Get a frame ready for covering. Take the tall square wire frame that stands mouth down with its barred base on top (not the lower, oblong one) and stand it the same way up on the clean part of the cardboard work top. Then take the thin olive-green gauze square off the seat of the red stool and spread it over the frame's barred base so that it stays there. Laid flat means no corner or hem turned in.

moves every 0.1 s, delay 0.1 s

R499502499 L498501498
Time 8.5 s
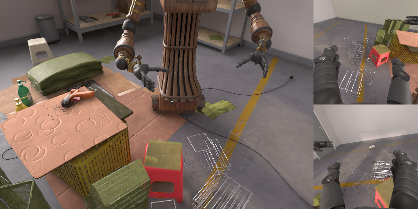C537 R506635477586509449448514415126t500425645i523574647m500574647r477574647e457609588 L634639509448532421417500555126t500576645i523426647m500426647r477426647e666589634

Li500498499r500498499
Li500490495r500490495
Li500486493r500486493
Li500481489r500481489
Li500485491r500485491
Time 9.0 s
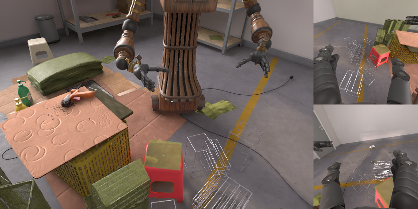C537 R506635477586510449449514415126t500425645i523574647m500574647r477574647e457609588 L634639509448532421417500555126t500576645i523412640m500426647r477412640e666589634

Li500488492r500488492
Li500491493r500491493
hold
hold
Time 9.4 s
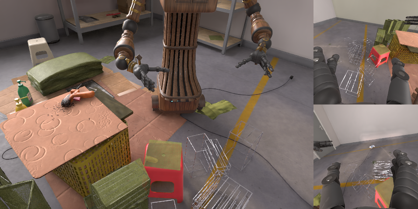C537 R506635477586510449449514415126t500425645i523574647m500574647r477574647e457609588 L634639509448532421417500555126t500576645i523399630m500426647r477399630e666589634

Ri500503499r500503499
Ri500511495r500511495
Ri500520489r500520489
Ri500519489r500519489
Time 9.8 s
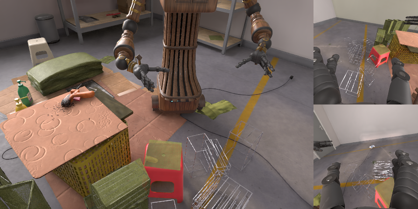C537 R506635477586510449449514415126t500425645i523584642m500574647r477584642e457609588 L634639509448532421417500555126t500576645i523398629m500426647r477398629e666589634

Ri500516489r500516489
Ri500511491r500511491
Ri500507494r500507494
hold
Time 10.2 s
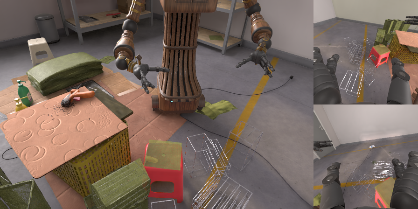C537 R506635477586510449449514415126t500424645i523600631m500574647r477600631e457609588 L634639509448532421417500555126t500576645i523398629m500426647r477398629e666589634

Lt500499500m500501500
L500503497t500491500m500509500
L502505496502501499500t500488500m500512500
L506509493503502498500t500489500m500511500
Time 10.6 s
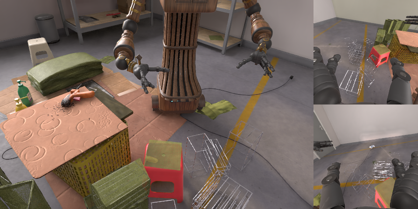C537 R506635477586510449449514415126t500424645i523602629m500574647r477602629e457609588 L635640508447533422417500556116t500568646i523398629m500435647r477398629e666590633

L511514490504504497500t500492499m500511499
L517519486506505497500t500493500m500511500
L522523483507506496500t500494500m500511500
L525527481508507495500t500493499m500512500
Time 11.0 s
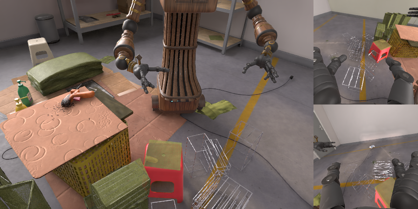C537 R506635477586510449448514415126t500424645i523602629m500574647r477602629e457609588 L641646504444540427420499561096t500560645i523398629m500446647r477398629e666592627

L527530479509507495500t500493499m500512500
L527530479509507495500t500492500m500512500
L526528480508507494500t500492500m500512500
L523524483507506495500t500491500m500512500
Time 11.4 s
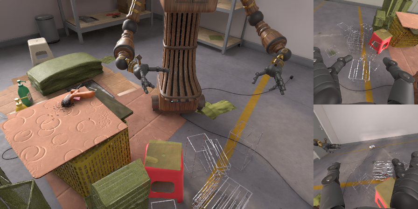C537 R506635477586510449448514415126t500424645i523602629m500574647r477602629e457609588 L655660495440553441429497570071t500551645i523398629m500462647r477398629e662598604

L518519487506504496500t500491500m500512500
L512514490505503497500t500491500m500512500
L508510493504502497500t500491500m500510500
L504506496502501498500t500489500m500505500
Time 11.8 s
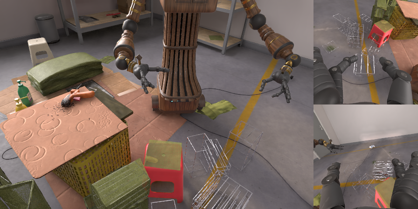C537 R506635477586510449448514415126t500424645i523602629m500574647r477602629e457609588 L661666490439560448432494573047t500541645i523398629m500476647r477398629e660598591

L501503499t500488500m500504500
Lt500488500m500502500
Lt500488500
Lt500496499i500501501m500507498r500501501
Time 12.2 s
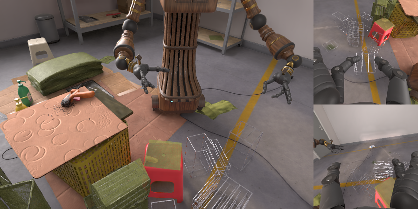C537 R506635477586510449448514415126t500424645i523602629m500574647r477602629e457609588 L661667490439560448432494573031t500528645i523398629m500480647r477398629e660598590

Lt500487496i500505504m500521492r500505504
L499501499t500496499i500500499m500504499r500500499
Lt500488497i500503502m500510496r500503502
Lt500501502i500497497m500488504r500497497
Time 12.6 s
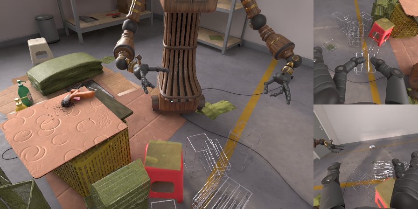C537 R506635477586510449449514415126t500424645i523602629m500574647r477602629e457609588 L661667490439560448432495573012t500521643i523400631m500491643r477400631e660598590

Li500498499r500498499
Lt500504502
Li500499499m500495501r500499499
L499502499
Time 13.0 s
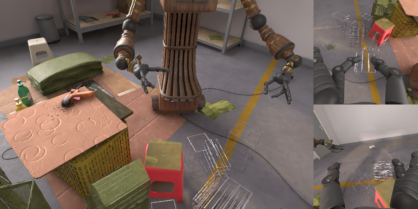C537 R506635477586510449449514415126t500424645i523602629m500574647r477602629e457609588 L661667490439560448432495573022t500521645i523398629m500482646r477398629e660598590

R499506499e501504505 L499505499e501502500
R499511499e501509505 L499509500e502507500
R499516499e501515505 L499515500e502513501
R501519500e501520505 L500519502e503517502
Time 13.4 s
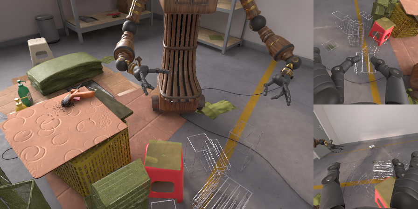C537 R506639477586510450449514415126t500424645i523602629m500574647r477602629e457613588 L661671490439560448432494573023t500521645i523398629m500480646r477398629e660602590

R500524499e501522504 L499523500e501520499
R499530498e502522503 L499527498e499520495
R498527498e501521503 L498525496e499519495
R498523499e500520504 L498521498e501519497
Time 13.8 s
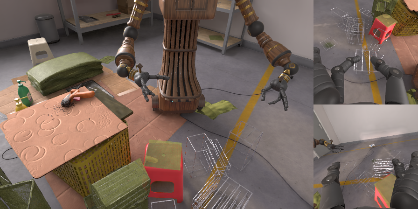C537 R506649477586510449449514415126t500424645i523602629m500574647r477602629e458620588 L661680490439560448432494573024t500521645i523398629m500480646r477398629e659609589

R498522499e500520504 L499520499e501518499
R499521499e500520505 L500520500e502518501
R500522499e500521505 L500521500e502519501
R500523500e501521505 L500522501e502519502
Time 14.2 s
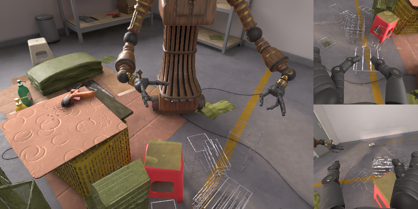C537 R505657477586509449448514415126t500424645i523602629m500574647r477602629e458629588 L661689490439560448432495573024t500521645i523398629m500480646r477398629e659617588

R500522499e501521505 L500520501e502519502
R500522499e500521504 L500520500e502519501
R499523499e500521504 L499522500e501520500
R499524499e500521504 L499522500e501520499
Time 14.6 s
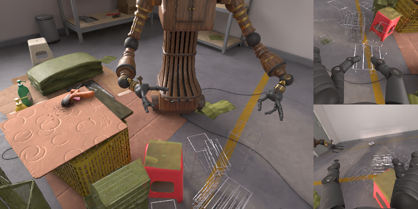C537 R506666477586509449449514415126t500424645i523602629m500574647r477602629e458638588 L661698490439560448432495573024t500521645i523398629m500480646r477398629e659626589

R499523499e500521504 L499521500e501519500
R500521499e500521505 L499520500e502519500
R500522499e500521505 L499521500e501519500
R499522499e500521504 L500521499e501519499
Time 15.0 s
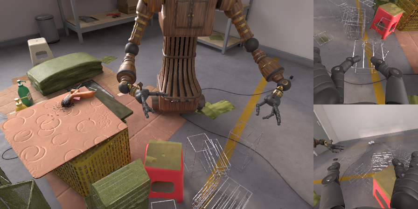C537 R506675477586509449449514415126t500424645i523602629m500574647r477602629e458647588 L661707490439560448432494573024t500521645i523398629m500480646r477398629e659635589

R499522499e499521504 L500520499e501519499
R499522500e499521504 L499521500e501519500
R499521500e499520505 L499519500e502519501
R499516499e498520505 L499515500e503518504
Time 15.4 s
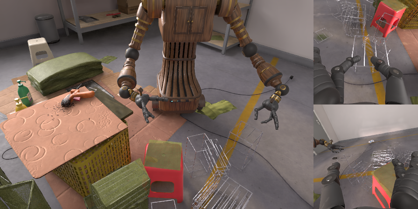C537 R506684477586510449449514415126t500424645i523602629m500574647r477602629e458656588 L661716490439560448432494573024t500521645i523398629m500480646r477398629e659644589

R500510499e498514505 L500509500e504512503
hold
R499503499
hold
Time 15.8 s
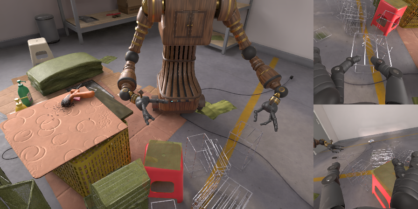C537 R506687477586510449449513415126t500424645i523602629m500574647r477602629e457661589 L661719490439560448432495573024t500521645i523398629m500480646r477398629e660650590

hold
hold
L497505498
L495509496
L494515495
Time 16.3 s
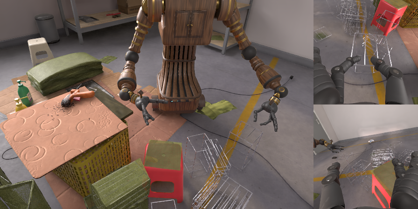C537 R506687477586510449449514415126t500424645i523602629m500574647r477602629e457661588 L661719490439560448432495573024t500521645i523398629m500480646r477398629e659650589

L493518495
L492522494
R500503499 L493524494
R500503499 L495521496
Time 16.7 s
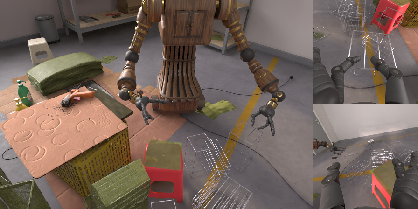C537 R505687477586510449448514415126t500424645i523602629m500574647r477602629e457661589 L658727487439560448433495574024t500521645i523398629m500480646r477398629e655651583

L497516498
R500502499 L497512499
L498508499
R499502500
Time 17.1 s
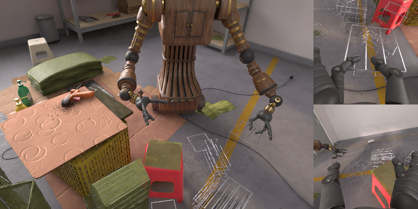C537 R506687477586510449449514415126t500424645i523602629m500574647r477602629e457661588 L656734486439560448432494573024t500521645i523398629m500480646r477398629e652650575

L499502500
hold
Lt500496500m500503500
Lt500495500m500504500
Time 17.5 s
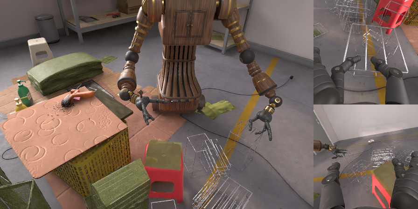C537 R506687477586509449449514415126t500424645i523602629m500574647r477602629e457661588 L656734486439560448432495573023t500521645i523398629m500481646r477398629e652650574

Lt500495500m500504500
Lt500495500m500504501
Lt500495500m500504500
Lt500495500m500505500
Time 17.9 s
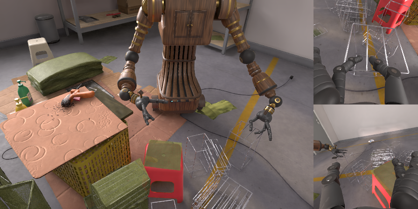C537 R506687477586510449449514415126t500424645i523602629m500574647r477602629e457661588 L656735486439560448432495573013t500516645i523398629m500485647r477398629e652650574

Lt500495500m500506500
Lt500495500m500505500
Lt500495500m500505500
hold
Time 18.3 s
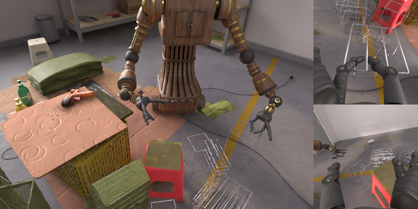C537 R506687477586510449449514415126t500424645i523602629m500574647r477602629e457661588 L656735486439560448432495573001t500510645i523398629m500491647r477398629e652650574

Lt500496498i500501501m500506497r500501501
Lt500495497i500503503m500508496r500503503
Li500506505r500506505
Lt500495498i500506505m500508497r500506505
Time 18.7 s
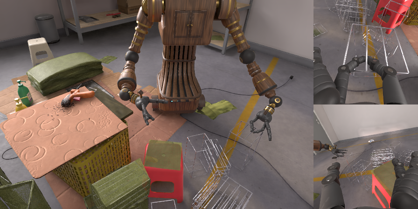C537 R506687477586510449449514415126t500424645i523602629m500574647r477602629e457661588 L656735486439560448432494573000t500508644i523400631m500494646r477400631e652650574

Li500506505r500506505
Li500506505r500506505
Li500507505m500507497r500507505
Rt500504500m500496500 L499500500i500507504r500507504
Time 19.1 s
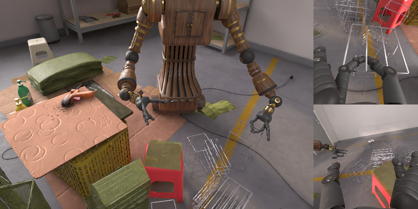C537 R506687477586510449449514415126t500424645i523602629m500574647r477602629e457661588 L656735486439560448432495573000t500508645i523407637m500495646r477407637e652650574

Rt500512500m500488500 L499496500i500506504r500506504
Rm500489500 L500491500500501501500i500506503r500506503
Rt500510499m500490499 L500482500i500506503r500506503
Rt500508499m500490499 L499473501500501502500i500504502r500504502
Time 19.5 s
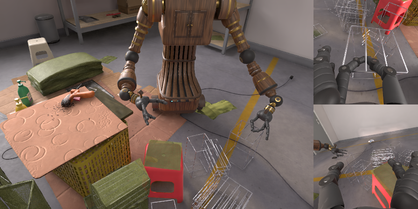C537 R506687477586510449449514415109t500435645i523602629m500562647r477602629e457661588 L656732486438560449433494574000t500507644i523415642m500496646r477415642e652650575

Rt500507500m500489500 L499464502500502503500t500495498i500502501m500507497r500502501
Rt500506500m500488500 L498457501500503504500t500494498i500503501m500509496r500503501
Rt500507500m500488500 L497453500500503503500t500493497i500503502m500510495r500503502
Rt500508500m500488500 L495451500500504503500t500492496i500503502m500512494r500503502
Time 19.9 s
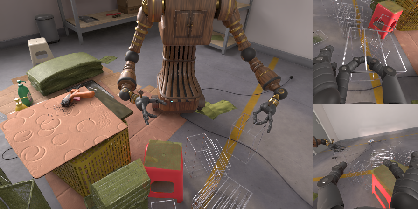C537 R506687477586510449449514415088t500443645i523602629m500548647r477602629e457661588 L656715487435558451435491576000t500507644i523419643m500496646r477419643e657650586

Rt500508500m500488500 L493451499500505503500t500491496m500514493
Rt500509500m500488500 L491451497500505502500t500490495i500502501m500516492r500502501
Rt500509500m500488500 L489452496500505502500
Rt500509500m500488500 L487452495500506501500t500490495i500501500r500501500
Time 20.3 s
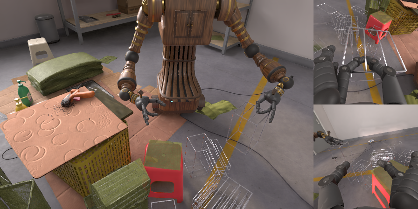C537 R506687477586510449449514415062t500453645i523602629m500532647r477602629e457661588 L652690486430556456442490580000t500506644i523421645m500496646r477421645e666645592

Rt500509500m500488500 L485454495500506501500
R500502499t500510500m500495500 L482456494500507501500
R502500498500498501500t500511500m500495500 L478463493500507501500m500517491
R506496496500496503500t500512500 L473470491500508501500
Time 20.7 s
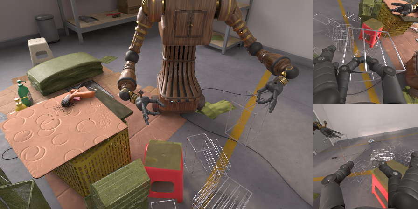C537 R506687477586510450449513415043t500462645i523602629m500523647r477602629e457661588 L646673484426556462449490585000t500506644i523422645m500496646r477422645e668643590

R512490494501494505500t500512500 L466478489500509501500
R518485492501491507500t500503499m500498499 L461485487500510500500
R524479489501488509500t500508498i500498502m500487496r500498502 L456492486500510500500
R528475487501485511500t500505499i500501500m500500501r500501500 L453496485500511501500
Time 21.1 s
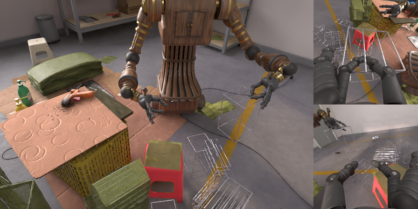C537 R513681474590518460458510410030t500472645i523602629m500519646r477602629e459661583 L630664480422556473461490591000t500506644i523422645m500494647r477422645e661646579

R531471486501484513500t500505500m500503501 L451498485500511501500
R534469485501483514500t500502500m500501500 L451497484500511500500
R535468485501482514500t500502500m500503500 L452497485500511500500
R535468485501482514500 L452498485500511500500
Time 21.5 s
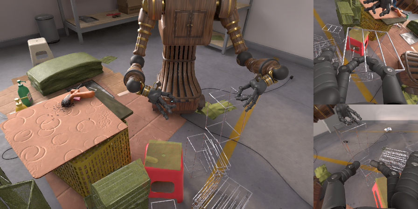C537 R527668469592536483480505402023t500477644i523602630m500517646r477602630e468659566 L609662474418555487477489597000t500506644i523422645m500494647r477422645e644650565

R533470485501483514500 L453498485500510500500
R531472486501484513500 L456497486500509500500
R527477489501487510500i500502498r500502498 L463498488500508500500
R521482491500490508500 L471499491500507500500
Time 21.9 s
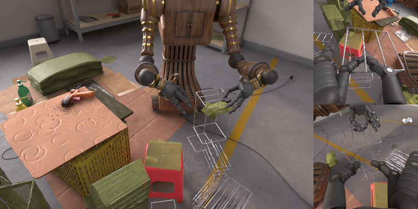C537 R543653463583555507506505400024t500478644i523601631m500520646r477601631e488647540 L587661467417555501493489599000t500506644i523422645m500494647r477422645e623647550

R514488493500493506500 L480500494500504500500
R509492496500495504500 L487500495500502500500
R505497498 L494501497
hold
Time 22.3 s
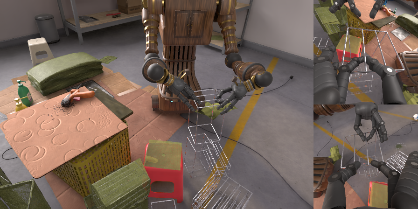C537 R547649462579560514513505401024t500478644i523601631m500520646r477601631e494642534 L581660466417556504498489599000t500506644i523422645m500494647r477422645e619645546

hold
hold
L499501499
R499502499
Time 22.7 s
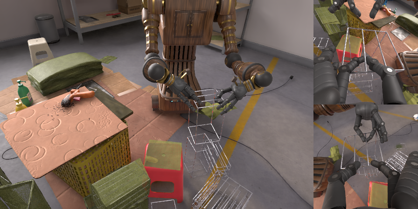C537 R547649462579560514513505401024t500478644i523601631m500520646r477601631e494642534 L581660466417556504498489599000t500506644i523422645m500494647r477422645e619645546

R499504498
R499504498 L499501498
hold
hold
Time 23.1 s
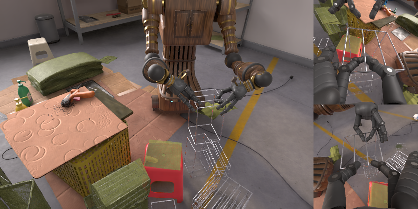C537 R547650461579560514513505401024t500478644i523601631m500520646r477601631e494642534 L581660465417556504498489599000t500506644i523422645m500494647r477422645e619644546

hold
R501504499500499499500
R504507499
R508511499499498498500
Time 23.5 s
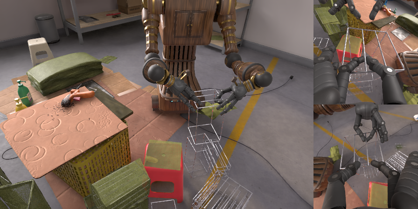C537 R548651461579559514514505401024t500478644i523601631m500520646r477601631e494642534 L581660465417556504498489599000t500506644i523422645m500494647r477422645e619644546

R511515499499498497500
R513518499499498496500
R513519499499498497500
R510517499
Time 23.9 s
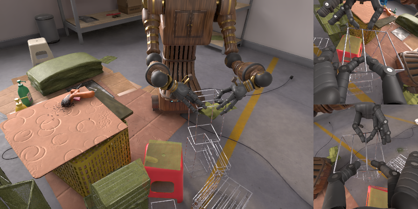C537 R554657461581556516517503402024t500478644i523601631m500520646r477601631e497642535 L581660465417556504498489599000t500506644i523422645m500494647r477422645e619644546

R507514499500500499500
R504511499
R502508499
hold
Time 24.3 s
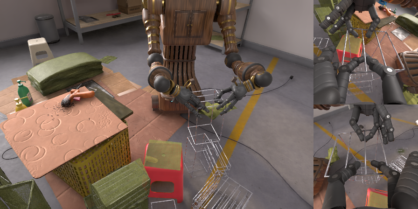C537 R556662461582555516517503402024t500478644i523601631m500520646r477601631e499643535 L581660465417556504498489599000t500506644i523422645m500494647r477422645e619644546

hold
Rt500503500i500502498m500497500r500502498
Rm500496500
Rt500504500
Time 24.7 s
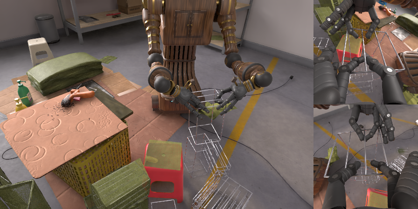C537 R556662461582555516517503402021t500480644i523601631m500518646r477601631e499643536 L581660465417556504498489599000t500506644i523422645m500494647r477422645e619644546

Rt500504500m500496500
Rm500496500
Rt500504500m500496500
Rm500496500
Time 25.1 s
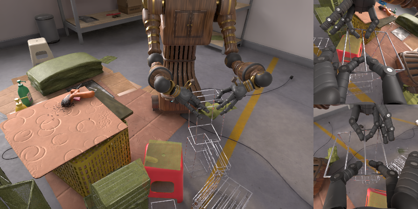C537 R556662461582555516517503402012t500484644i523600631m500514646r477600631e499643536 L581660465417556504498489599000t500506644i523422645m500494647r477422645e618644546

Rt500504500m500496500
Rm500496500
Rt500504500m500496500
Rm500496500
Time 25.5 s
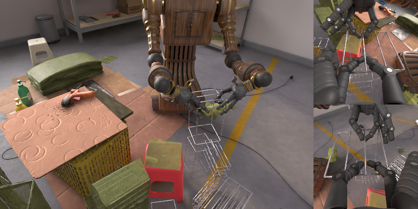C537 R556662461582555516517503402005t500487644i523600631m500510646r477600631e499643536 L581660465417556504498489599000t500506644i523422645m500494647r477422645e619644546

Rt500504500m500496500
Rm500496500
Rt500504500
hold
Rt500501500i500502498m500497499r500502498
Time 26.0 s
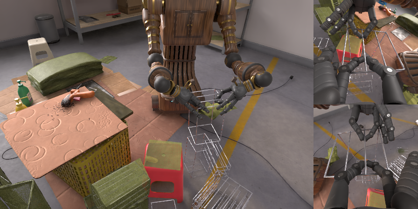C537 R556662461582555516517503402000t500491645i523600631m500505647r477600631e499643536 L581660465417556504498489599000t500506644i523422645m500494647r477422645e618644546

Rt500504498i500500499m500490495r500500499
Rt500508496i500497503m500484492r500497503
Rt500509495i500494504m500484491r500494504
Rt500510495i500494504r500494504
Ri500493505m500484492r500493505
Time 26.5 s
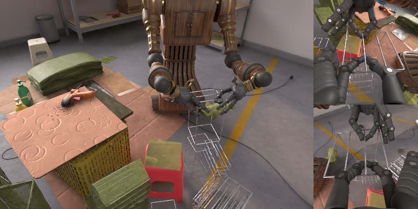C537 R556662461582555516517503402000t500492644i523596635m500502645r477596635e499643536 L581660465417556504498489599000t500506644i523422645m500494647r477422645e618644546

Ri500493504m500485492r500493504
Ri500493504r500493504
Ri500493504m500485492r500493504
Ri500493504r500493504 L500502500t500496497i500494497m500511494r500494497
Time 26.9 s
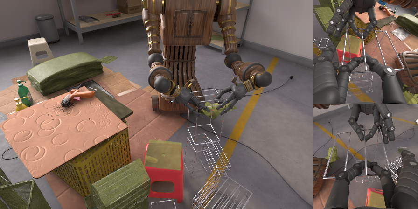C537 R556662461582556516517503402000t500494643i523587641m500502646r477587641e499643536 L580660465417556504498489599000t500506644i523422645m500494647r477422645e618644546

Ri500493503r500493503 Lt500507500i500484491m500497498r500484491
Rt500505498m500489494 Lt500514501i500482489m500487500r500482489
Rt500506497i500497501m500488493r500497501 Lt500516501i500487491m500485500r500487491
Rt500507497m500487493 Lt500513501i500489492m500487501r500489492
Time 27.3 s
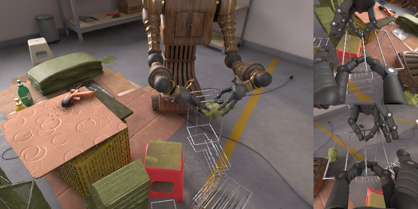C537 R556662461582556516517503402000t500494643i523578644m500501645r477578644e499643536 L581660466417556504498489599009t500514644i523407636m500487646r477407636e619645546

Rt500508497m500486493 Lt500506500m500495500
Rt500506498m500489494 Lt500502500i500495496m500499500r500495496
Rt500503499m500493496 L500501499m500501500
Ri500501500m500493497r500501500 L502496499t500499500
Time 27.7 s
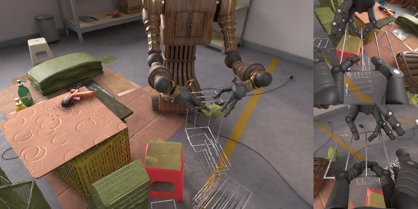C537 R556662461582556516517503402000t500495643i523578645m500502646r477578645e499643536 L581660466417555504498489599026t500522645i523398630m500479647r477398630e619644546

Rt500502499i500503499r500503499 L505490499
L510483501500499499500
R499501499i500502499r500502499 L516477503500497499500
R496498499500502500500t500503499i500502499r500502499 L523476507499493499500
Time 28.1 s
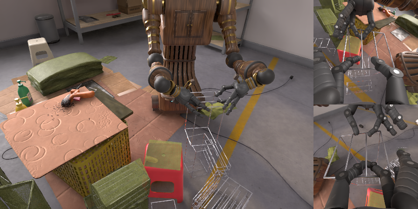C537 R556662461582556516517503402000t500494643i523580644m500501646r477580644e499643536 L583656466417556503497489599024t500522645i523399630m500480647r477399630e621644546

R491494500500505500500 L528479512499488498500
R484488502501509499500t500504499m500493496 L532485517498483498500
R477481502501512499500 L534492521498479497500
R470474502501516500500t500505498i500498501m500491495r500498501 L535496523498477497500
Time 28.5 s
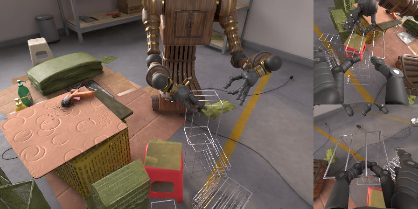C537 R551657462583555508507503400000t500494644i523582643m500501646r477582643e494647540 L598646472421559484475493597024t500521645i523399630m500480647r477399630e637650560

R464470503501520500500t500506497m500490494 L534496522497478497500
R460469505501522499500t500506497i500497501m500489494r500497501 L530497519498480497500
R459469505501523499500t500508496m500486492 L525498516498483497500
R460471504501524499500t500509496i500498501m500484491r500498501 L518499511499488498500
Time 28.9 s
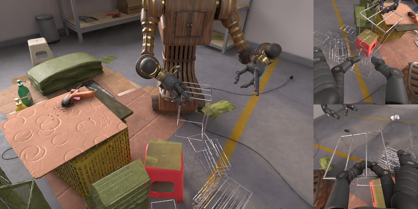C537 R537646463582556486481504402000t500495644i523580644m500501646r477580644e483652547 L611644480432561460448497585024t500521645i523399630m500480647r477399630e653650577

R460474504500524499500 L510500507499493499500
R459480504500524499500 L504501502
R458485504501524499500 L500501500500499500500
R458490504501524498500m500482490
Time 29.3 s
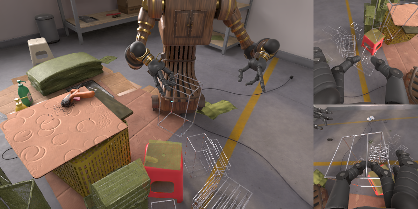C537 R519634464571556457447504416000t500495644i523578645m500503647r477578645e464654556 L617643484439562451437500578024t500521645i523399630m500480647r477399630e662647586

R458494504501524499500
R458498504500524499500
R459501503500525499500
R459502503500525499500
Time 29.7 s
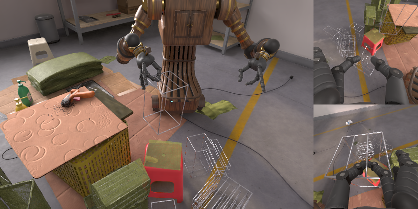C537 R498630466549556433417506444000t500495644i523578645m500503647r477578645e440648571 L617643484439562450437500578024t500521645i523399630m500480647r477399630e662647586

R458501503500525499500
R458501504500525499500
R458502504500525499500
R458503503501525499500
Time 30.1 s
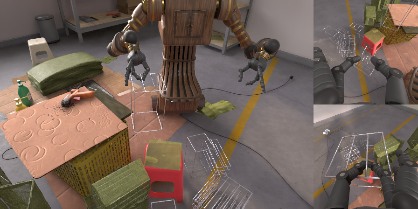C537 R482630467525555420404507475000t500495644i523578645m500503647r477578645e429641578 L617643484439562451437500578024t500521645i523399630m500480647r477399630e662647586

R458502503501525499500
R459502503500525499500
R459503503499525499500
R458504502500525499500
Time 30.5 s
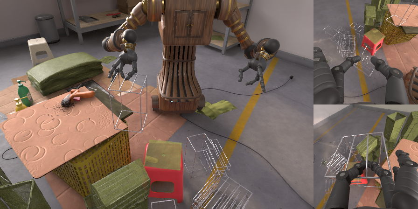C537 R461630469491556417402508516000t500495644i523578645m500503647r477578645e422635582 L617643484439562450437500578024t500521645i523399630m500480647r477399630e662647586

R457505502500526500500
R458506502500526500500
R458508502500525499500
R458509502500525499500
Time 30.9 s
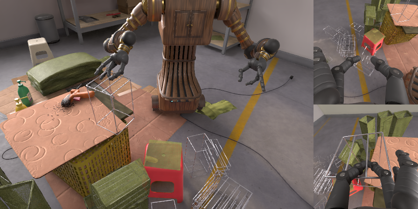C537 R443631470461555426415509552000t500495644i523578645m500503647r477578645e426638579 L617643484439562451437500578024t500521645i523399630m500480647r477399630e662647586

R458511501500525500500
R459511501500525500500
R462511501500524500500
R467509501500520500500
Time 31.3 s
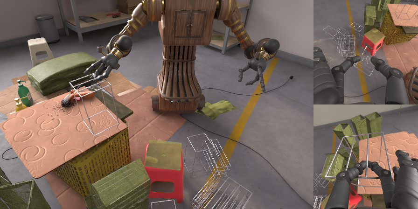C537 R424635471437556445440510579000t500495644i523578645m500503647r477578645e432642574 L617643484439562450437500578024t500521645i523399630m500480647r477399630e662647586

R474508500500516500500
R481506500500511500500
R488504500500507500500
R494503500
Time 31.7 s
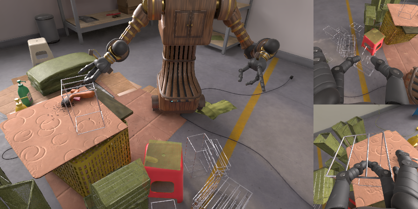C537 R413637472428556460458510590000t500496644i523578645m500503647r477578645e434643570 L617643484439562451437500578024t500521645i523399630m500480647r477399630e662647586

hold
hold
R500504499499500501500
R500508499498500502500
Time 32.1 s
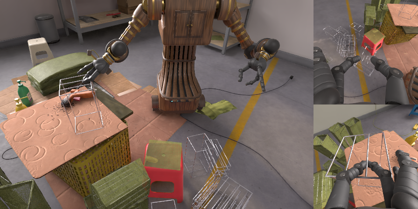C537 R413638472427556461459510591000t500495644i523578645m500503647r477578645e434643570 L617643484439562450437500578024t500521645i523399630m500480647r477399630e662647586

R499513499498500503500
R499515499498500503500
R500514500498500502500
R500512500
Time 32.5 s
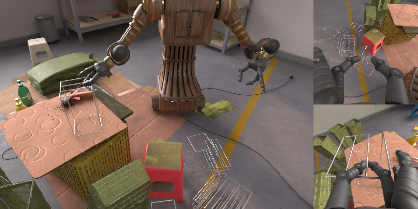C537 R413642472425552460459511591000t500496644i523578645m500503647r477578645e437646572 L617643484439562451437500578024t500521645i523399630m500480647r477399630e662647586

R499510499499500501500
R499506499
hold
Rm500480489
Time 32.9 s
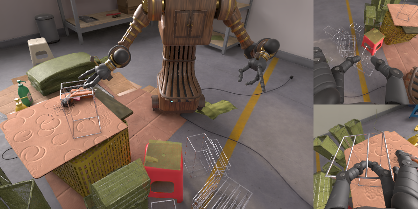C537 R413645472424551459459512590000t500496644i523578645m500504647r477578645e438647574 L617643484439562450437500578024t500521645i523399630m500480647r477399630e662647586

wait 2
R499504499t500507496i500502499m500483490r500502499
Rt500498499i500512494m500495495r500512494
R499503499t500489501i500518490m500509498r500518490
Rt500485502m500515501
R499503499500500500500i500511492m500514500r500511492
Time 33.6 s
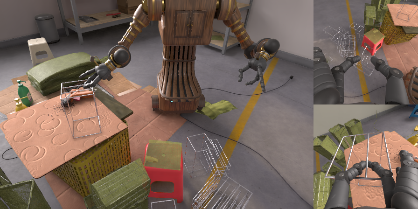C537 R413645472424551459459512590000t500492643i523589640m500506646r477589640e438647574 L617643484439562450437500578024t500521645i523399630m500480647r477399630e662647586

Ri500506495m500512501r500506495
Ri500505496m500509500r500505496
Ri500504496r500504496
Rm500504500
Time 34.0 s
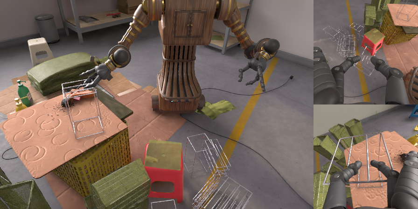C537 R413645472424551459459512590021t500481645i523599632m500520646r477599632e438647573 L617643484439562450437500578024t500521645i523399630m500480647r477399630e662647586

R499503500501501499500i500504496m500503500r500504496
R499502500503502498500t500499500i500504496m500502500r500504497
R499501500505504496500t500504498i500503497m500494498r500503497
R498500501506505495500t500509497i500499500m500486496r500499501
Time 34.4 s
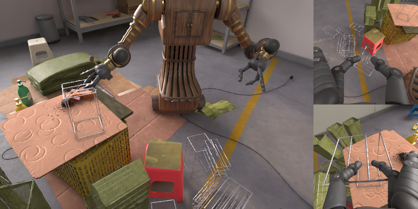C537 R413645472425554462461510592022t500481645i523599633m500521646r477600631e438647572 L617643484439562450437500578024t500521645i523399630m500480647r477399630e662647586

R498500501506504496500t500511496i500496503m500483494r500494505
R499500500504502497500t500507497i500499501m500489496r500495504
Rt500498500i500502498m500501501r500499500
Rt500491503i500508494m500511505r500505496
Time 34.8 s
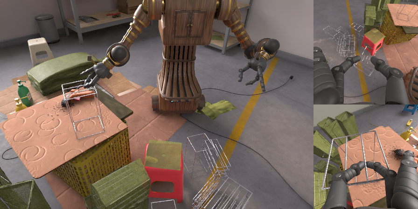C537 R412644473426560470467506594000t500490642i523593637m500507642r477596635e439646567 L617643484439562450437500578024t500521645i523399630m500480647r477399630e662647586

R499502499t500489503i500506495m500513505r500507494
hold
Ri500504497
Rr500503497
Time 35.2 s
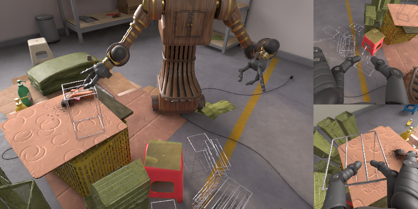C537 R412644473426560470467506594022t500479645i523597634m500519647r477600632e439646567 L617643484439562450437500578024t500521645i523399630m500480647r477399630e662647586

Ri500504497
R499500499i500504496
R499497499
R502490500i500503497 L500501499
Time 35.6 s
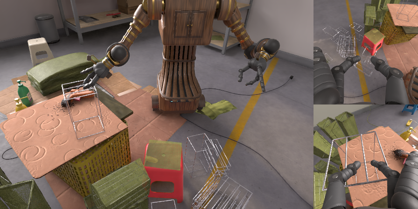C537 R412644473426560470467506594024t500478645i523600632m500520647r477600631e439646567 L617643483439562451437500578024t500521645i523399630m500480647r477399630e662647586

R504480502499499501500i500503498 L500501500
R505475501498499501500 L498502498
R507473502497498501500i500503497 L497502497
R508475503496497502500 L498501497
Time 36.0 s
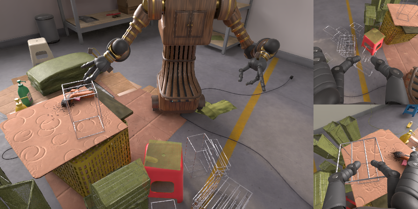C537 R415634474426559467465508593024t500478645i523601630m500520647r477601631e438644565 L617643484439562450437500578024t500521645i523399630m500480647r477399630e663647587

R506482503497497502500
R503491501
hold
R500502499
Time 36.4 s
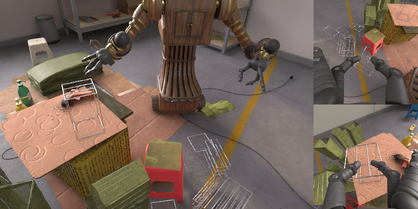C537 R417626475426556463462510592024t500478645i523603629m500520647r477601631e436642564 L617643483439562451437500578024t500521645i523399630m500480647r477399630e662647586

R500503499
hold
R501502499500499500500t500492500m500508500
R503501499501497500500t500483500m500517500
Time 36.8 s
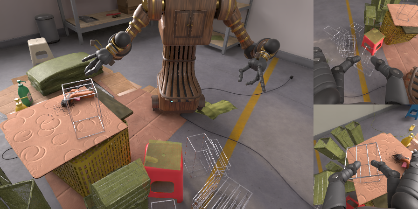C537 R418626475426556462461510592027t500477645i523603629m500522647r477601631e437642564 L617643484439562450437500578024t500521645i523399630m500480647r477399630e663647586

R508500498503493501500t500481500m500519500
R514499497504490502500 L498502498
R520498497506486502500
R525497496508482503500
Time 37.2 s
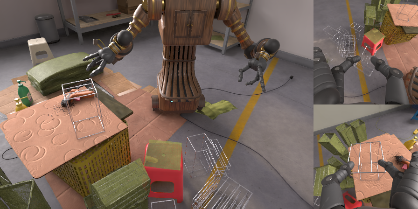C537 R424625474431557455448504585062t500460645i523603629m500540647r477601631e438643564 L617643484439562451437500578024t500521645i523399630m500480647r477399630e662647586

R528497495509479504500 L499501499
R530499495509478504500
R530500495509478504500
R530501495509478505500
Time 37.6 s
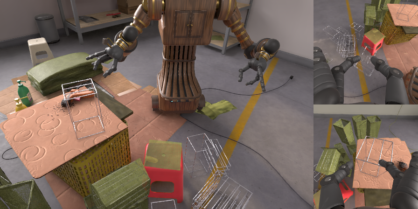C537 R436623472442559444426491567064t500458645i523603629m500540647r477601631e440645564 L617643484439562450437500578024t500521645i523399630m500480647r477399630e662647586

R531501495508478505500
R531502495508478506500
R530502495508478506500
R530502495508478506500
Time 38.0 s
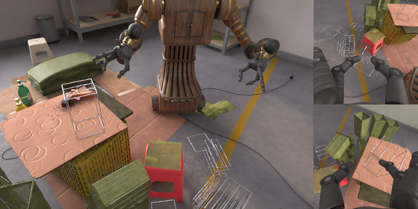C537 R451623470457562435410476537064t500458645i523603629m500540647r477601631e447649562 L617643484439562450437500578024t500521645i523399630m500480647r477399630e662647586

R529506495507478507500
R528512495506479507500
R527520495506480506500
R525528495505481506500
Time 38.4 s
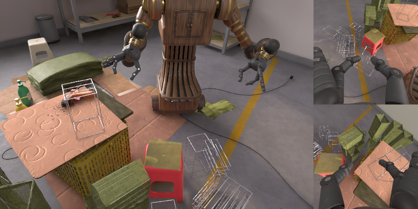C537 R465626468472566430407464504064t500458645i523603629m500540647r477601631e455652561 L617643484439562450437500578024t500521645i523399630m500480647r477399630e662647586

R524536496505482506500
R522543496504483506500
R521548496503484506500
R521549496503485506500
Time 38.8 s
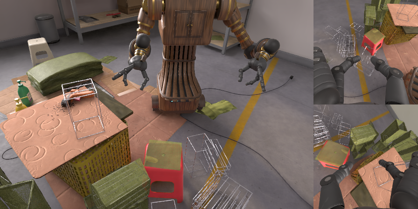C537 R477645466486569429415455474064t500458645i523603629m500540647r477601631e467661571 L617643484439562450437500578024t500521645i523399630m500480647r477399630e662647586

R521549496503485506500
R522549496503485506500
R522550496503484506500
R521550496502484506500
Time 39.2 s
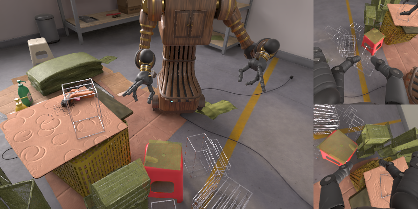C537 R487666465495571430428449453064t500458645i523603629m500540647r477601631e478665580 L617643484439562450437500578024t500521645i523399630m500480647r477399630e662647586

R521549496502485506500
R522548496502485507500
R522549497502485507500
R521549497501484506500
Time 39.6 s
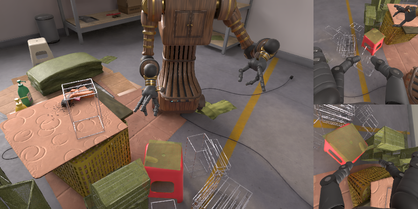C537 R497687463504573432447444437064t500458645i523603629m500540647r477601631e487667585 L617643484439562450437500578024t500521645i523399630m500480647r477399630e662647586

R521549496501484506500
R521549496501485507500 L499501499
R522548496500485507500
R521547496500485506500 L499502498
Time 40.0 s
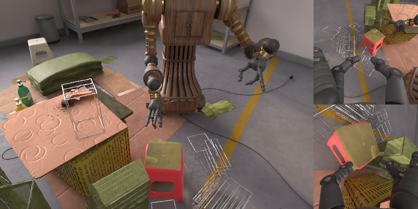C537 R507708462512575434469440426064t500458645i523603629m500540647r477601631e493667585 L617643484439562451437500578024t500521645i523399630m500480647r477399630e663647586

R519542496501487506500 L499501499
R517535497501489505500 L499501499
R512527498500492503500
R507519498500494502500
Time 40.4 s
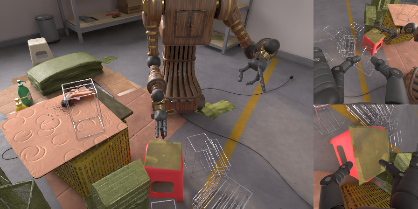C537 R514723461517576437486439422064t500458645i523603629m500540647r477601631e496666581 L617643484439562450437500578024t500521645i523399630m500480647r477399630e663647586

R503511499
R500505500
R499502500500500500500
hold
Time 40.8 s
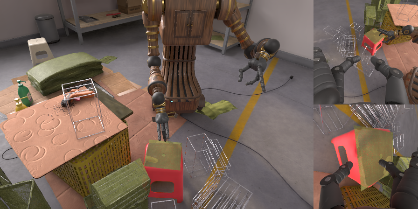C537 R515725461518576438489439422064t500458645i523603629m500540647r477601631e496666580 L617643484439562450437500578024t500521645i523399630m500480647r477399630e662647586

hold
R500507498
R499513496
R499518495
R499521495
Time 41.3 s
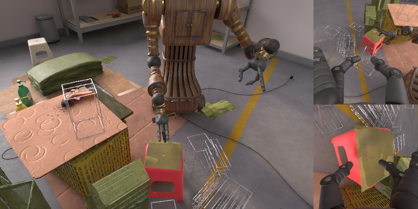C537 R515727460518576438489439422064t500458645i523603629m500540647r477601631e496666579 L617643484439562450437500578024t500521645i523399630m500480647r477399630e662647586

R499522496
R499519497
R500514499
R500510499
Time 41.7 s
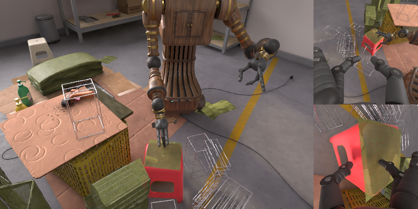C537 R515736458518576438489438422065t500458645i523603629m500541647r477601631e496665574 L617643484439562450437500578024t500521645i523399630m500480647r477399630e662647586

R500509500
Rm500496500
R499507501m500494500 L499502498
Rm500492500
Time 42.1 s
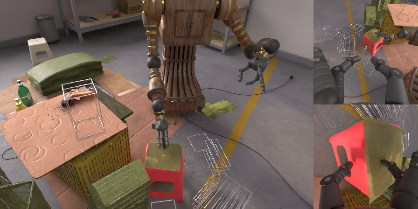C537 R515737458518575437489438423070t500458645i523603629m500546646r477601631e496665574 L617643484439562450437500578024t500521645i523399630m500480647r477399630e662647586

Rm500491500
Rm500490500
Rm500489500
R500506502m500488500
R500505503m500487500
R500505507
R500505511m500487500
R501506512m500487500
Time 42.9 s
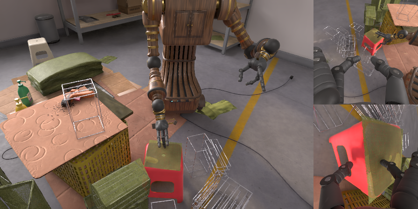C537 R515736459518575437489437423067t500458645i523603629m500543646r477601631e496665576 L617643484439562450437500578024t500521645i523399630m500480647r477399630e662647586

R501506510m500487500
R501506506501499500500
R500506504499499500500
R500504504497500500500m500488500
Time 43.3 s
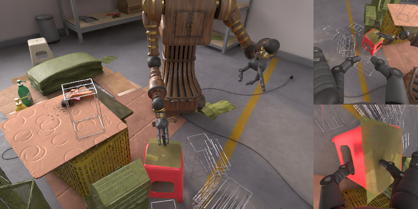C537 R516736462518575436490437423065t500458645i523603629m500541647r477601631e496666579 L617643484439562450437500578024t500521645i523399630m500480647r477399630e662647586

R500503504495500501500t500504500m500494500r500502498
R500501503493500501500t500505500m500500499
R500500504491500501500m500503500
R501498503490500501500t500505500m500504500
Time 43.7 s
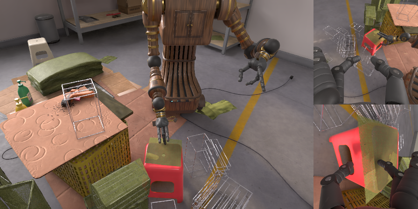C537 R515736463517570430491431429058t500461645i523603629m500537647r477601631e497667583 L617643484439562450437500578024t500521645i523399630m500480647r477399630e662647586

R501497503490500501500t500502500i500499501m500493500r500502498
R500497501491500501500t500502500i500500501m500496500
R499499502492500501500m500495500
R500500501494500501500t500505499i500499501m500495499r500502498
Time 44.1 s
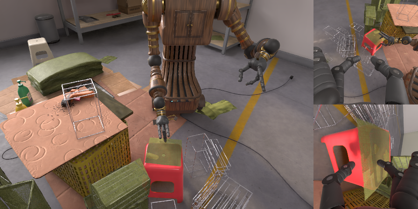C537 R516733464516558420492420441053t500464645i523603629m500535647r477600632e497667589 L617643484439562450437500578024t500521645i523399630m500480647r477399630e662647586

R500501501497500500500t500501500i500499500m500499500r500503497
R499502500499500500500i500501499r500504496
Rm500501500r500504496
Ri500504496
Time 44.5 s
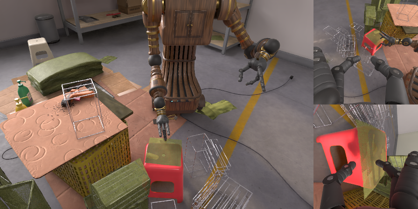C537 R516733465515554417493417444049t500466645i523600632m500533646r477599632e498667590 L617643484439562450437500578024t500521645i523399630m500480647r477399630e662647586

Rt500504500i500502498m500496500r500503497
Rt500505500i500502498m500495500
Rt500501500m500499500
Rt500504499i500502498m500495499r500503497
Rt500502500m500498500r500504496
Rt500504499m500494499r500504497
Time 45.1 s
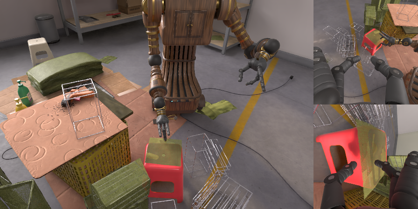C537 R516733465515554417493417444041t500469645i523600632m500528646r477598633e498667590 L617643484439562450437500578024t500521645i523399630m500480647r477399630e662647586

Rt500499500i500503497m500501500r500505496
Rt500500501i500504496m500501501
Ri500503498m500502501
hold
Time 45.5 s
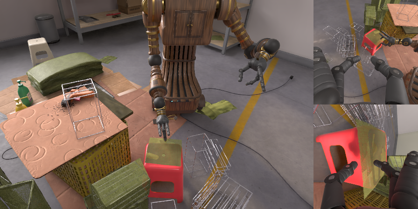C537 R516733465515554417493417444040t500470645i523599632m500528646r477602630e498667590 L617643484439562450437500578024t500521645i523399630m500480647r477399630e662647586

Ri500503497
R500503500
hold
hold
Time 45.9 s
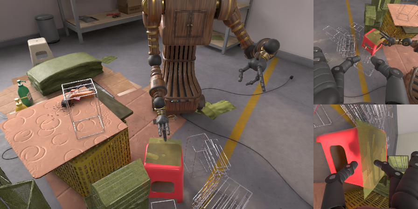C537 R516733465515554417493417444040t500470645i523602629m500528647r477602630e498667590 L617643484439562450437500578024t500521645i523399630m500480647r477399630e662647586

R500502500
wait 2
R499503500t500509500m500491500
R499504501t500513500m500488500
R499505502500499500500t500513500m500488500
Rt500503499m500497499r500501499
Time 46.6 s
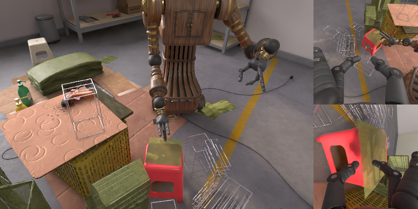C537 R516733465515554417493417444027t500476645i523602629m500522647r477602630e498667590 L617643484439562450437500578024t500521645i523399630m500480647r477399630e662647586

R499504500t500506498i500498502m500492497r500499500
Rt500503500i500501500m500497500r500501499
Rt500504499i500499501m500495499r500501499
Rt500502500i500500499m500500501r500503497
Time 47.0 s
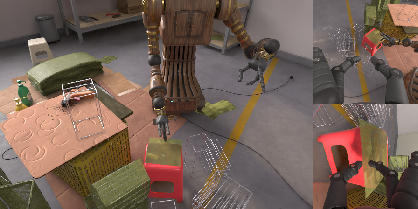C537 R516734465516554417493417444012t500484644i523602629m500513645r477599632e497667590 L617643484439562450437500578024t500521645i523399630m500480647r477399630e662647586

R500502500t500504500m500497501r500503497
hold
Rt500504500m500496500
Rt500504500m500495500
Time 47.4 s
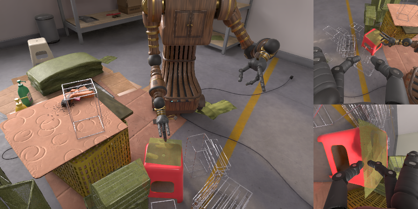C537 R516734466516554417493417444006t500488645i523598633m500511647r477599632e497667590 L617643484439562450437500578024t500521645i523399630m500480647r477399630e662647586

Rt500504500m500495500
Rt500504500m500495500
Rt500504500m500494499
Rt500505500m500493499
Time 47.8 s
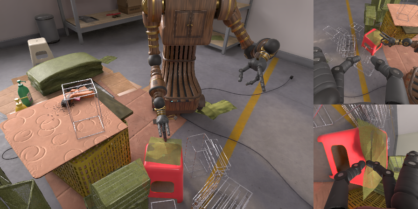C537 R516734466516554417493417444000t500490645i523598633m500508648r477599632e497667590 L617643484439562450437500578024t500521645i523399630m500480647r477399630e662647586

Rt500506500m500492499
Rt500504498i500504496m500493497
Rt500510496i500502498m500485493r500501499
Rt500514493i500499501m500478489r500498502
Rt500515493i500496503m500477489r500495504
Ri500495504r500494504
Ri500495504r500494504
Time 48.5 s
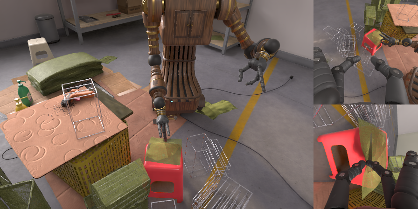C537 R516734466516554417493417444000t500491646i523595636m500507649r477595636e497667590 L617643484439562450437500578024t500521645i523399630m500480647r477399630e662647586

Ri500495504r500494504
Rr500493504
R499501499r500493504
R499497498r500495503
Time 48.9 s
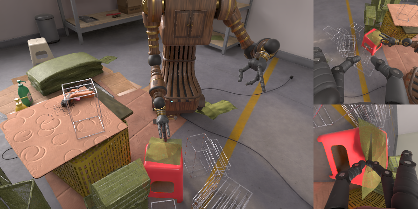C537 R516734466516554417493417444000t500491646i523589640m500507649r477587641e497667590 L617643484439562450437500578024t500521645i523399630m500480647r477399630e662647586

R499491496r500495503
R500484494
R500476492r500498501
R500470490
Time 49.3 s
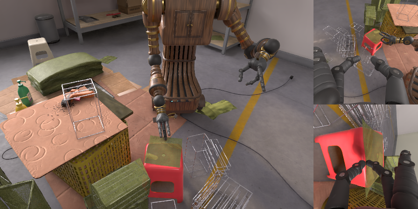C537 R516727464516554417493417444000t500491646i523587641m500507649r477581644e497667591 L617643484439562450437500578024t500521645i523399630m500480647r477399630e662647586

R500466488
R499463487r500499500
R498462489
R496461491500501499500r500499500
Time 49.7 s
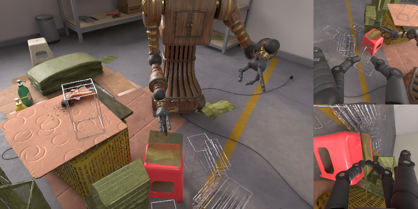C537 R515709458516554418493417444000t500491646i523587641m500507649r477580644e498667591 L617643484439562450437500578024t500521645i523399630m500480647r477399630e662647586

R492459493499502500500r500498501
R487458496499503500500
R483457500500504500500
R480456503500505500500
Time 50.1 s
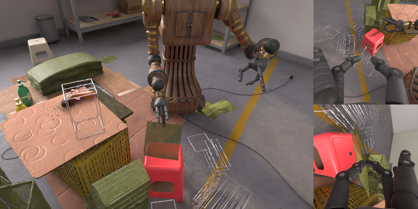C537 R511692457513554417491417445000t500491646i523587641m500507649r477578645e497667590 L617643484439562450437500578024t500521645i523399630m500480647r477399630e662647586

R478455504499505500500
R477454504499506500500
R477454503499506500500
R478456503499505500500
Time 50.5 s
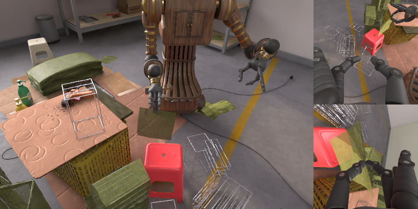C537 R500668459505552415486416447000t500491646i523587641m500507649r477578645e490667588 L617643484439562450437500578024t500521645i523399630m500480647r477399630e662647586

R480461503500505500500
R483468503500504500500
R487477502500503501500
R491485500500502500500
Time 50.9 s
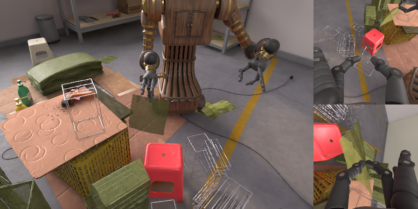C537 R494654461500552415483416449000t500491646i523587641m500507649r477578645e484667585 L617643484439562450437500578024t500521645i523399630m500480647r477399630e662647586

R495492500499501500500
hold
hold
hold
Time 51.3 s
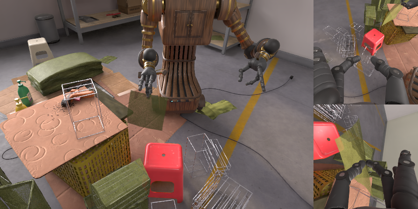C537 R492650461499551414483415450000t500491646i523587641m500507649r477578645e481666583 L617643484439562450437500578024t500521645i523399630m500480647r477399630e662647586

hold
R499502499
hold
hold
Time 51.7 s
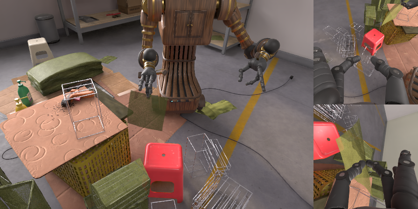C537 R492650461499551414483415450000t500491646i523587641m500507649r477578645e482666583 L617643484439562450437500578024t500521645i523399630m500480647r477399630e662647586

hold
R497498499501501500500
R495492499500502500500
R492484499500503500500
R489477500500505500500
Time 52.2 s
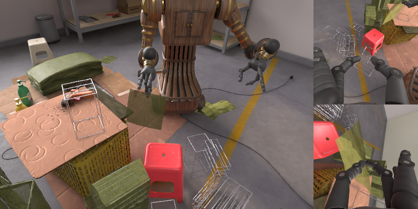C537 R490646461496552414482416450000t500491646i523587641m500507649r477578645e481666580 L617643484439562450437500578024t500521645i523399630m500480647r477399630e662647586

R485469500499506500500
R482462499499507501500
R479458499500508501500
R478456500500509501500
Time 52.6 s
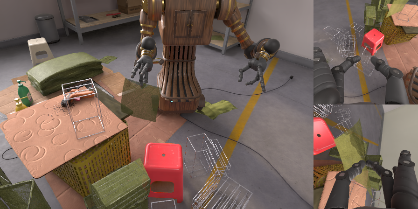C537 R484632461488551415478415453000t500491646i523587641m500507649r477578645e477664573 L617643484439562450437500578024t500521645i523399630m500480647r477399630e662647586

R476457500499509501500
R473460499499509501500
R469463499499510501500
R466465499499511501500
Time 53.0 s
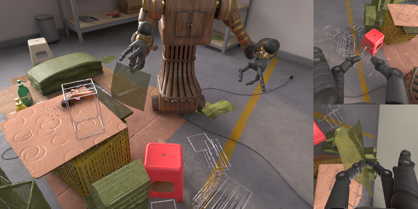C537 R473612462476549416473414457000t500491646i523587641m500507649r477578645e470656558 L617643484439562450437500578024t500521645i523399630m500480647r477399630e662647586

R462469499499511501500
R459472498499511501500
R456477498499511501500
R455482498499511501500
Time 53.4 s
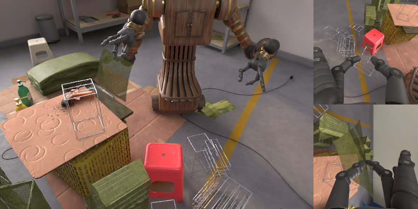C537 R454597461460547422466413464000t500491646i523587641m500507649r477578645e451642548 L617643484439562450437500578024t500521645i523399630m500480647r477399630e662647586

R453488499499511502500
R451494498499510502500
R449498498499510501500
R449502498499510501500
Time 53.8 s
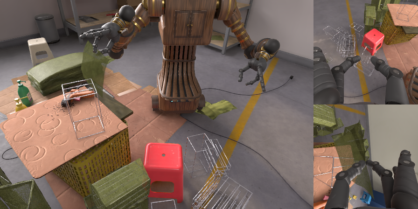C537 R432593461447545428463412471000t500491646i523587641m500507649r477578645e433631552 L617643484439562450437500578024t500521645i523399630m500480647r477399630e662647586

R449504498499510501500
R449504498499510501500
R452506498500509501500
R457511498500508501500
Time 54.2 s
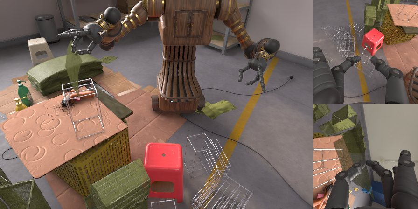C537 R413593461437544436461411477000t500491646i523587641m500507649r477578645e423624558 L617643484439562450437500578024t500521645i523399630m500480647r477399630e662647586

R465518498500506501500
R472524498500504500500
R482531498501503499500
R492536499
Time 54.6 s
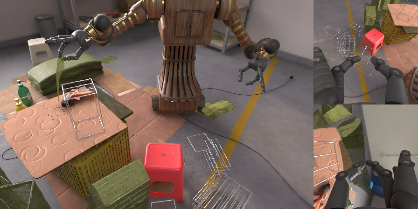C537 R398603460432544442459411480000t500491646i523587641m500507649r477578645e417620566 L617643484439562450437500578024t500521645i523399630m500480647r477399630e662647586

R501537501501501498500
R507536503
R513532506501500498500
R518529508
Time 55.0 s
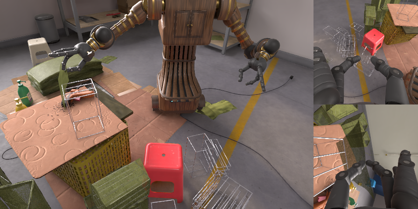C537 R401618462433547443457412480000t500491646i523587641m500507649r477578645e418625571 L617643484439562451437500578024t500521645i523399630m500480647r477399630e662647586

R521526509
R523525510501500498500
R522522510
R522520510
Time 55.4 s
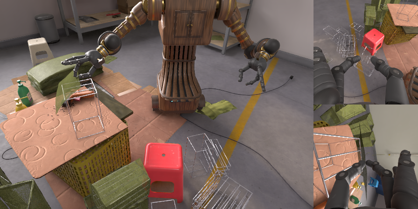C537 R410627466433548443455413479000t500491646i523587641m500507649r477578645e421631574 L617643484439562451437500578024t500521645i523399630m500480647r477399630e662647586

R522518510501500499500
R521516509501500498500
R519515508
R517515507501500499500
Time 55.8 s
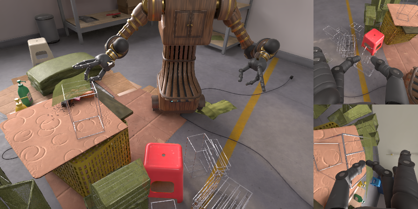C537 R421634471434550443454414479000t500491646i523587641m500507649r477578645e429641577 L617643484439562450437500578024t500521645i523399630m500480647r477399630e662647586

R514515506501500498500
R510515505501500498500
R507513503501500498500
R504512501
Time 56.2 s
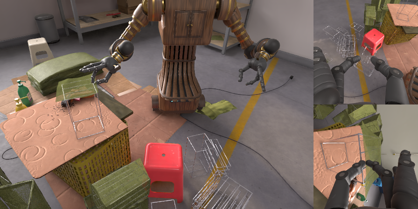C537 R426639474436552444451416478000t500491646i523587641m500507649r477578645e434646579 L617643484439562450437500578024t500521645i523399630m500480647r477399630e662647586

R502510500501500499500t500513494m500480490
R500507500t500510496m500485493
Rt500509496i500503498m500487494r500502499
Rr500504498
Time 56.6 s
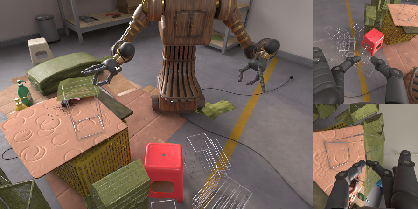C537 R427641474436553444451416477000t500491646i523588641m500507649r477578645e436647579 L617643484439562450437500578024t500521645i523399630m500480647r477399630e662647586

Ri500504497r500504498
Rr500504498
hold
Rm500486494
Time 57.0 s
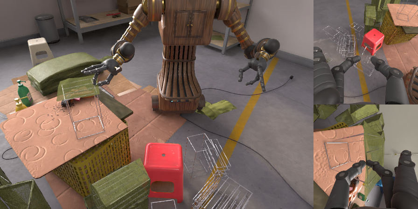C537 R427641474436553444451416477000t500491646i523588641m500508649r477583643e436647579 L617643484439562450437500578024t500521645i523399630m500480647r477399630e662647586

hold
Ri500504497r500501499
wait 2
R499503499500499500500
R499503499500498500500
R498502499500496499500
R498502499500494499500
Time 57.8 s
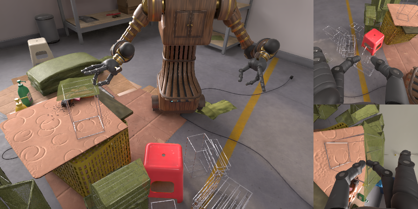C537 R427642474437553443451416477000t500491646i523588641m500508649r477584642e435647580 L617643484439562450437500578024t500521645i523399630m500480647r477399630e662647586

R499503499500494500500
R499503500500495500500
R499502500501496500500
R499502499501497500500m500487494
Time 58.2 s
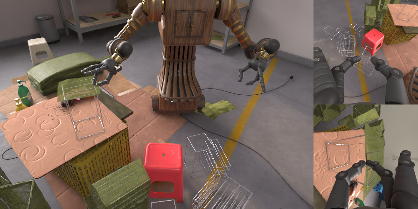C537 R427641474442553438453416473000t500491646i523588641m500508649r477584642e427641583 L617643484439562450437500578024t500521645i523399630m500480647r477399630e662647586

R499503499500498499500t500504498m500492496r500505497
Rt500495499i500510493m500503498r500511493
Rt500489499m500510498r500513491
R499502499t500488499m500512499r500511492
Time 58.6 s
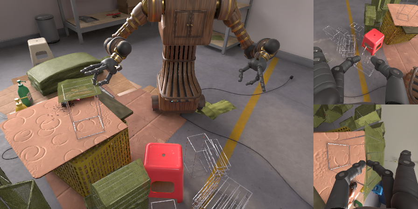C537 R427642474444553437454416471000t500490646i523590639m500508648r477589639e425638585 L617643484439562450437500578024t500521645i523399630m500480647r477399630e662647586

Rr500508494
Rt500496500i500504497m500504500
Ri500504497r500503497
Rt500496500i500504496m500504500r500502498
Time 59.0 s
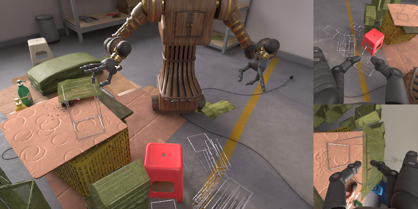C537 R427642474444553437453416471021t500480645i523597634m500519647r477600631e425638585 L617643484439562450437500578024t500521645i523399630m500480647r477399630e662647586

R502502500t500488500i500504496m500512500
R506502502t500486500m500513500r500501500
R512501505i500504496m500510500
R517500508
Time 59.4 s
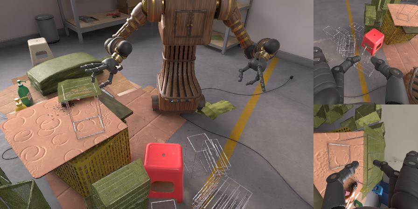C537 R429641475444553437454416471043t500469645i523598633m500530647r477603629e427641585 L617643484439562450437500578024t500521645i523399630m500480647r477399630e662647586

R524496511
R528492513
R527489513
R523489511i500504496
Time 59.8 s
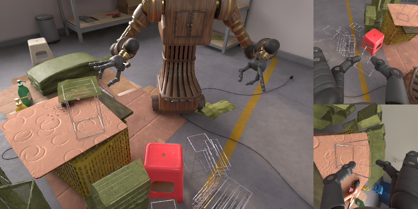C537 R438639479444553437453416471050t500465645i523598633m500533647r477602629e436648584 L617643484439562450437500578024t500521645i523399630m500480647r477399630e662647586

R516492507
R510495504
R504499502
hold
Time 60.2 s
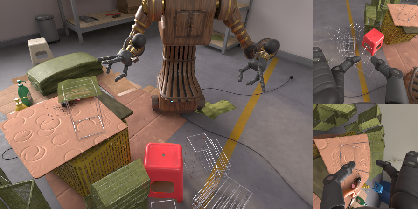C537 R447634483444553437453416471050t500465645i523597634m500533647r477602630e448656581 L617643484439562450437500578024t500521645i523399630m500480647r477399630e662647586

Ri500504496
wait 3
Ri500504497
hold
hold
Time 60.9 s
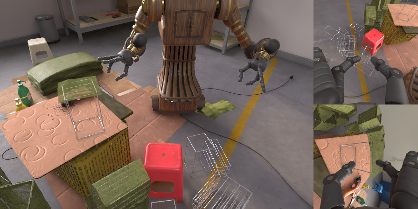C537 R447634484444553437453416471050t500465645i523598633m500533647r477602630e448656581 L617643484439562450437500578024t500521645i523399630m500480647r477399630e662647586

Ri500504496
hold
Ri500504497
Ri500503498
Ri500503497
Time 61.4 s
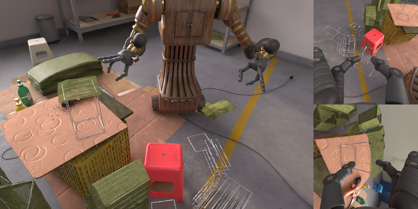C537 R447634484444553437453416471050t500465645i523601631m500533647r477602630e448656581 L617643484439562450437500578024t500521645i523399630m500480647r477399630e662647586

hold
Ri500502498
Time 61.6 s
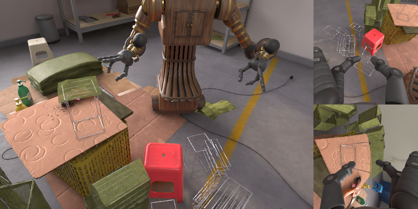C537 R447634484444553437453416471050t500465645i523601631m500533647r477602630e448656581 L617643484439562450437500578024t500521645i523399630m500480647r477399630e662647586

done
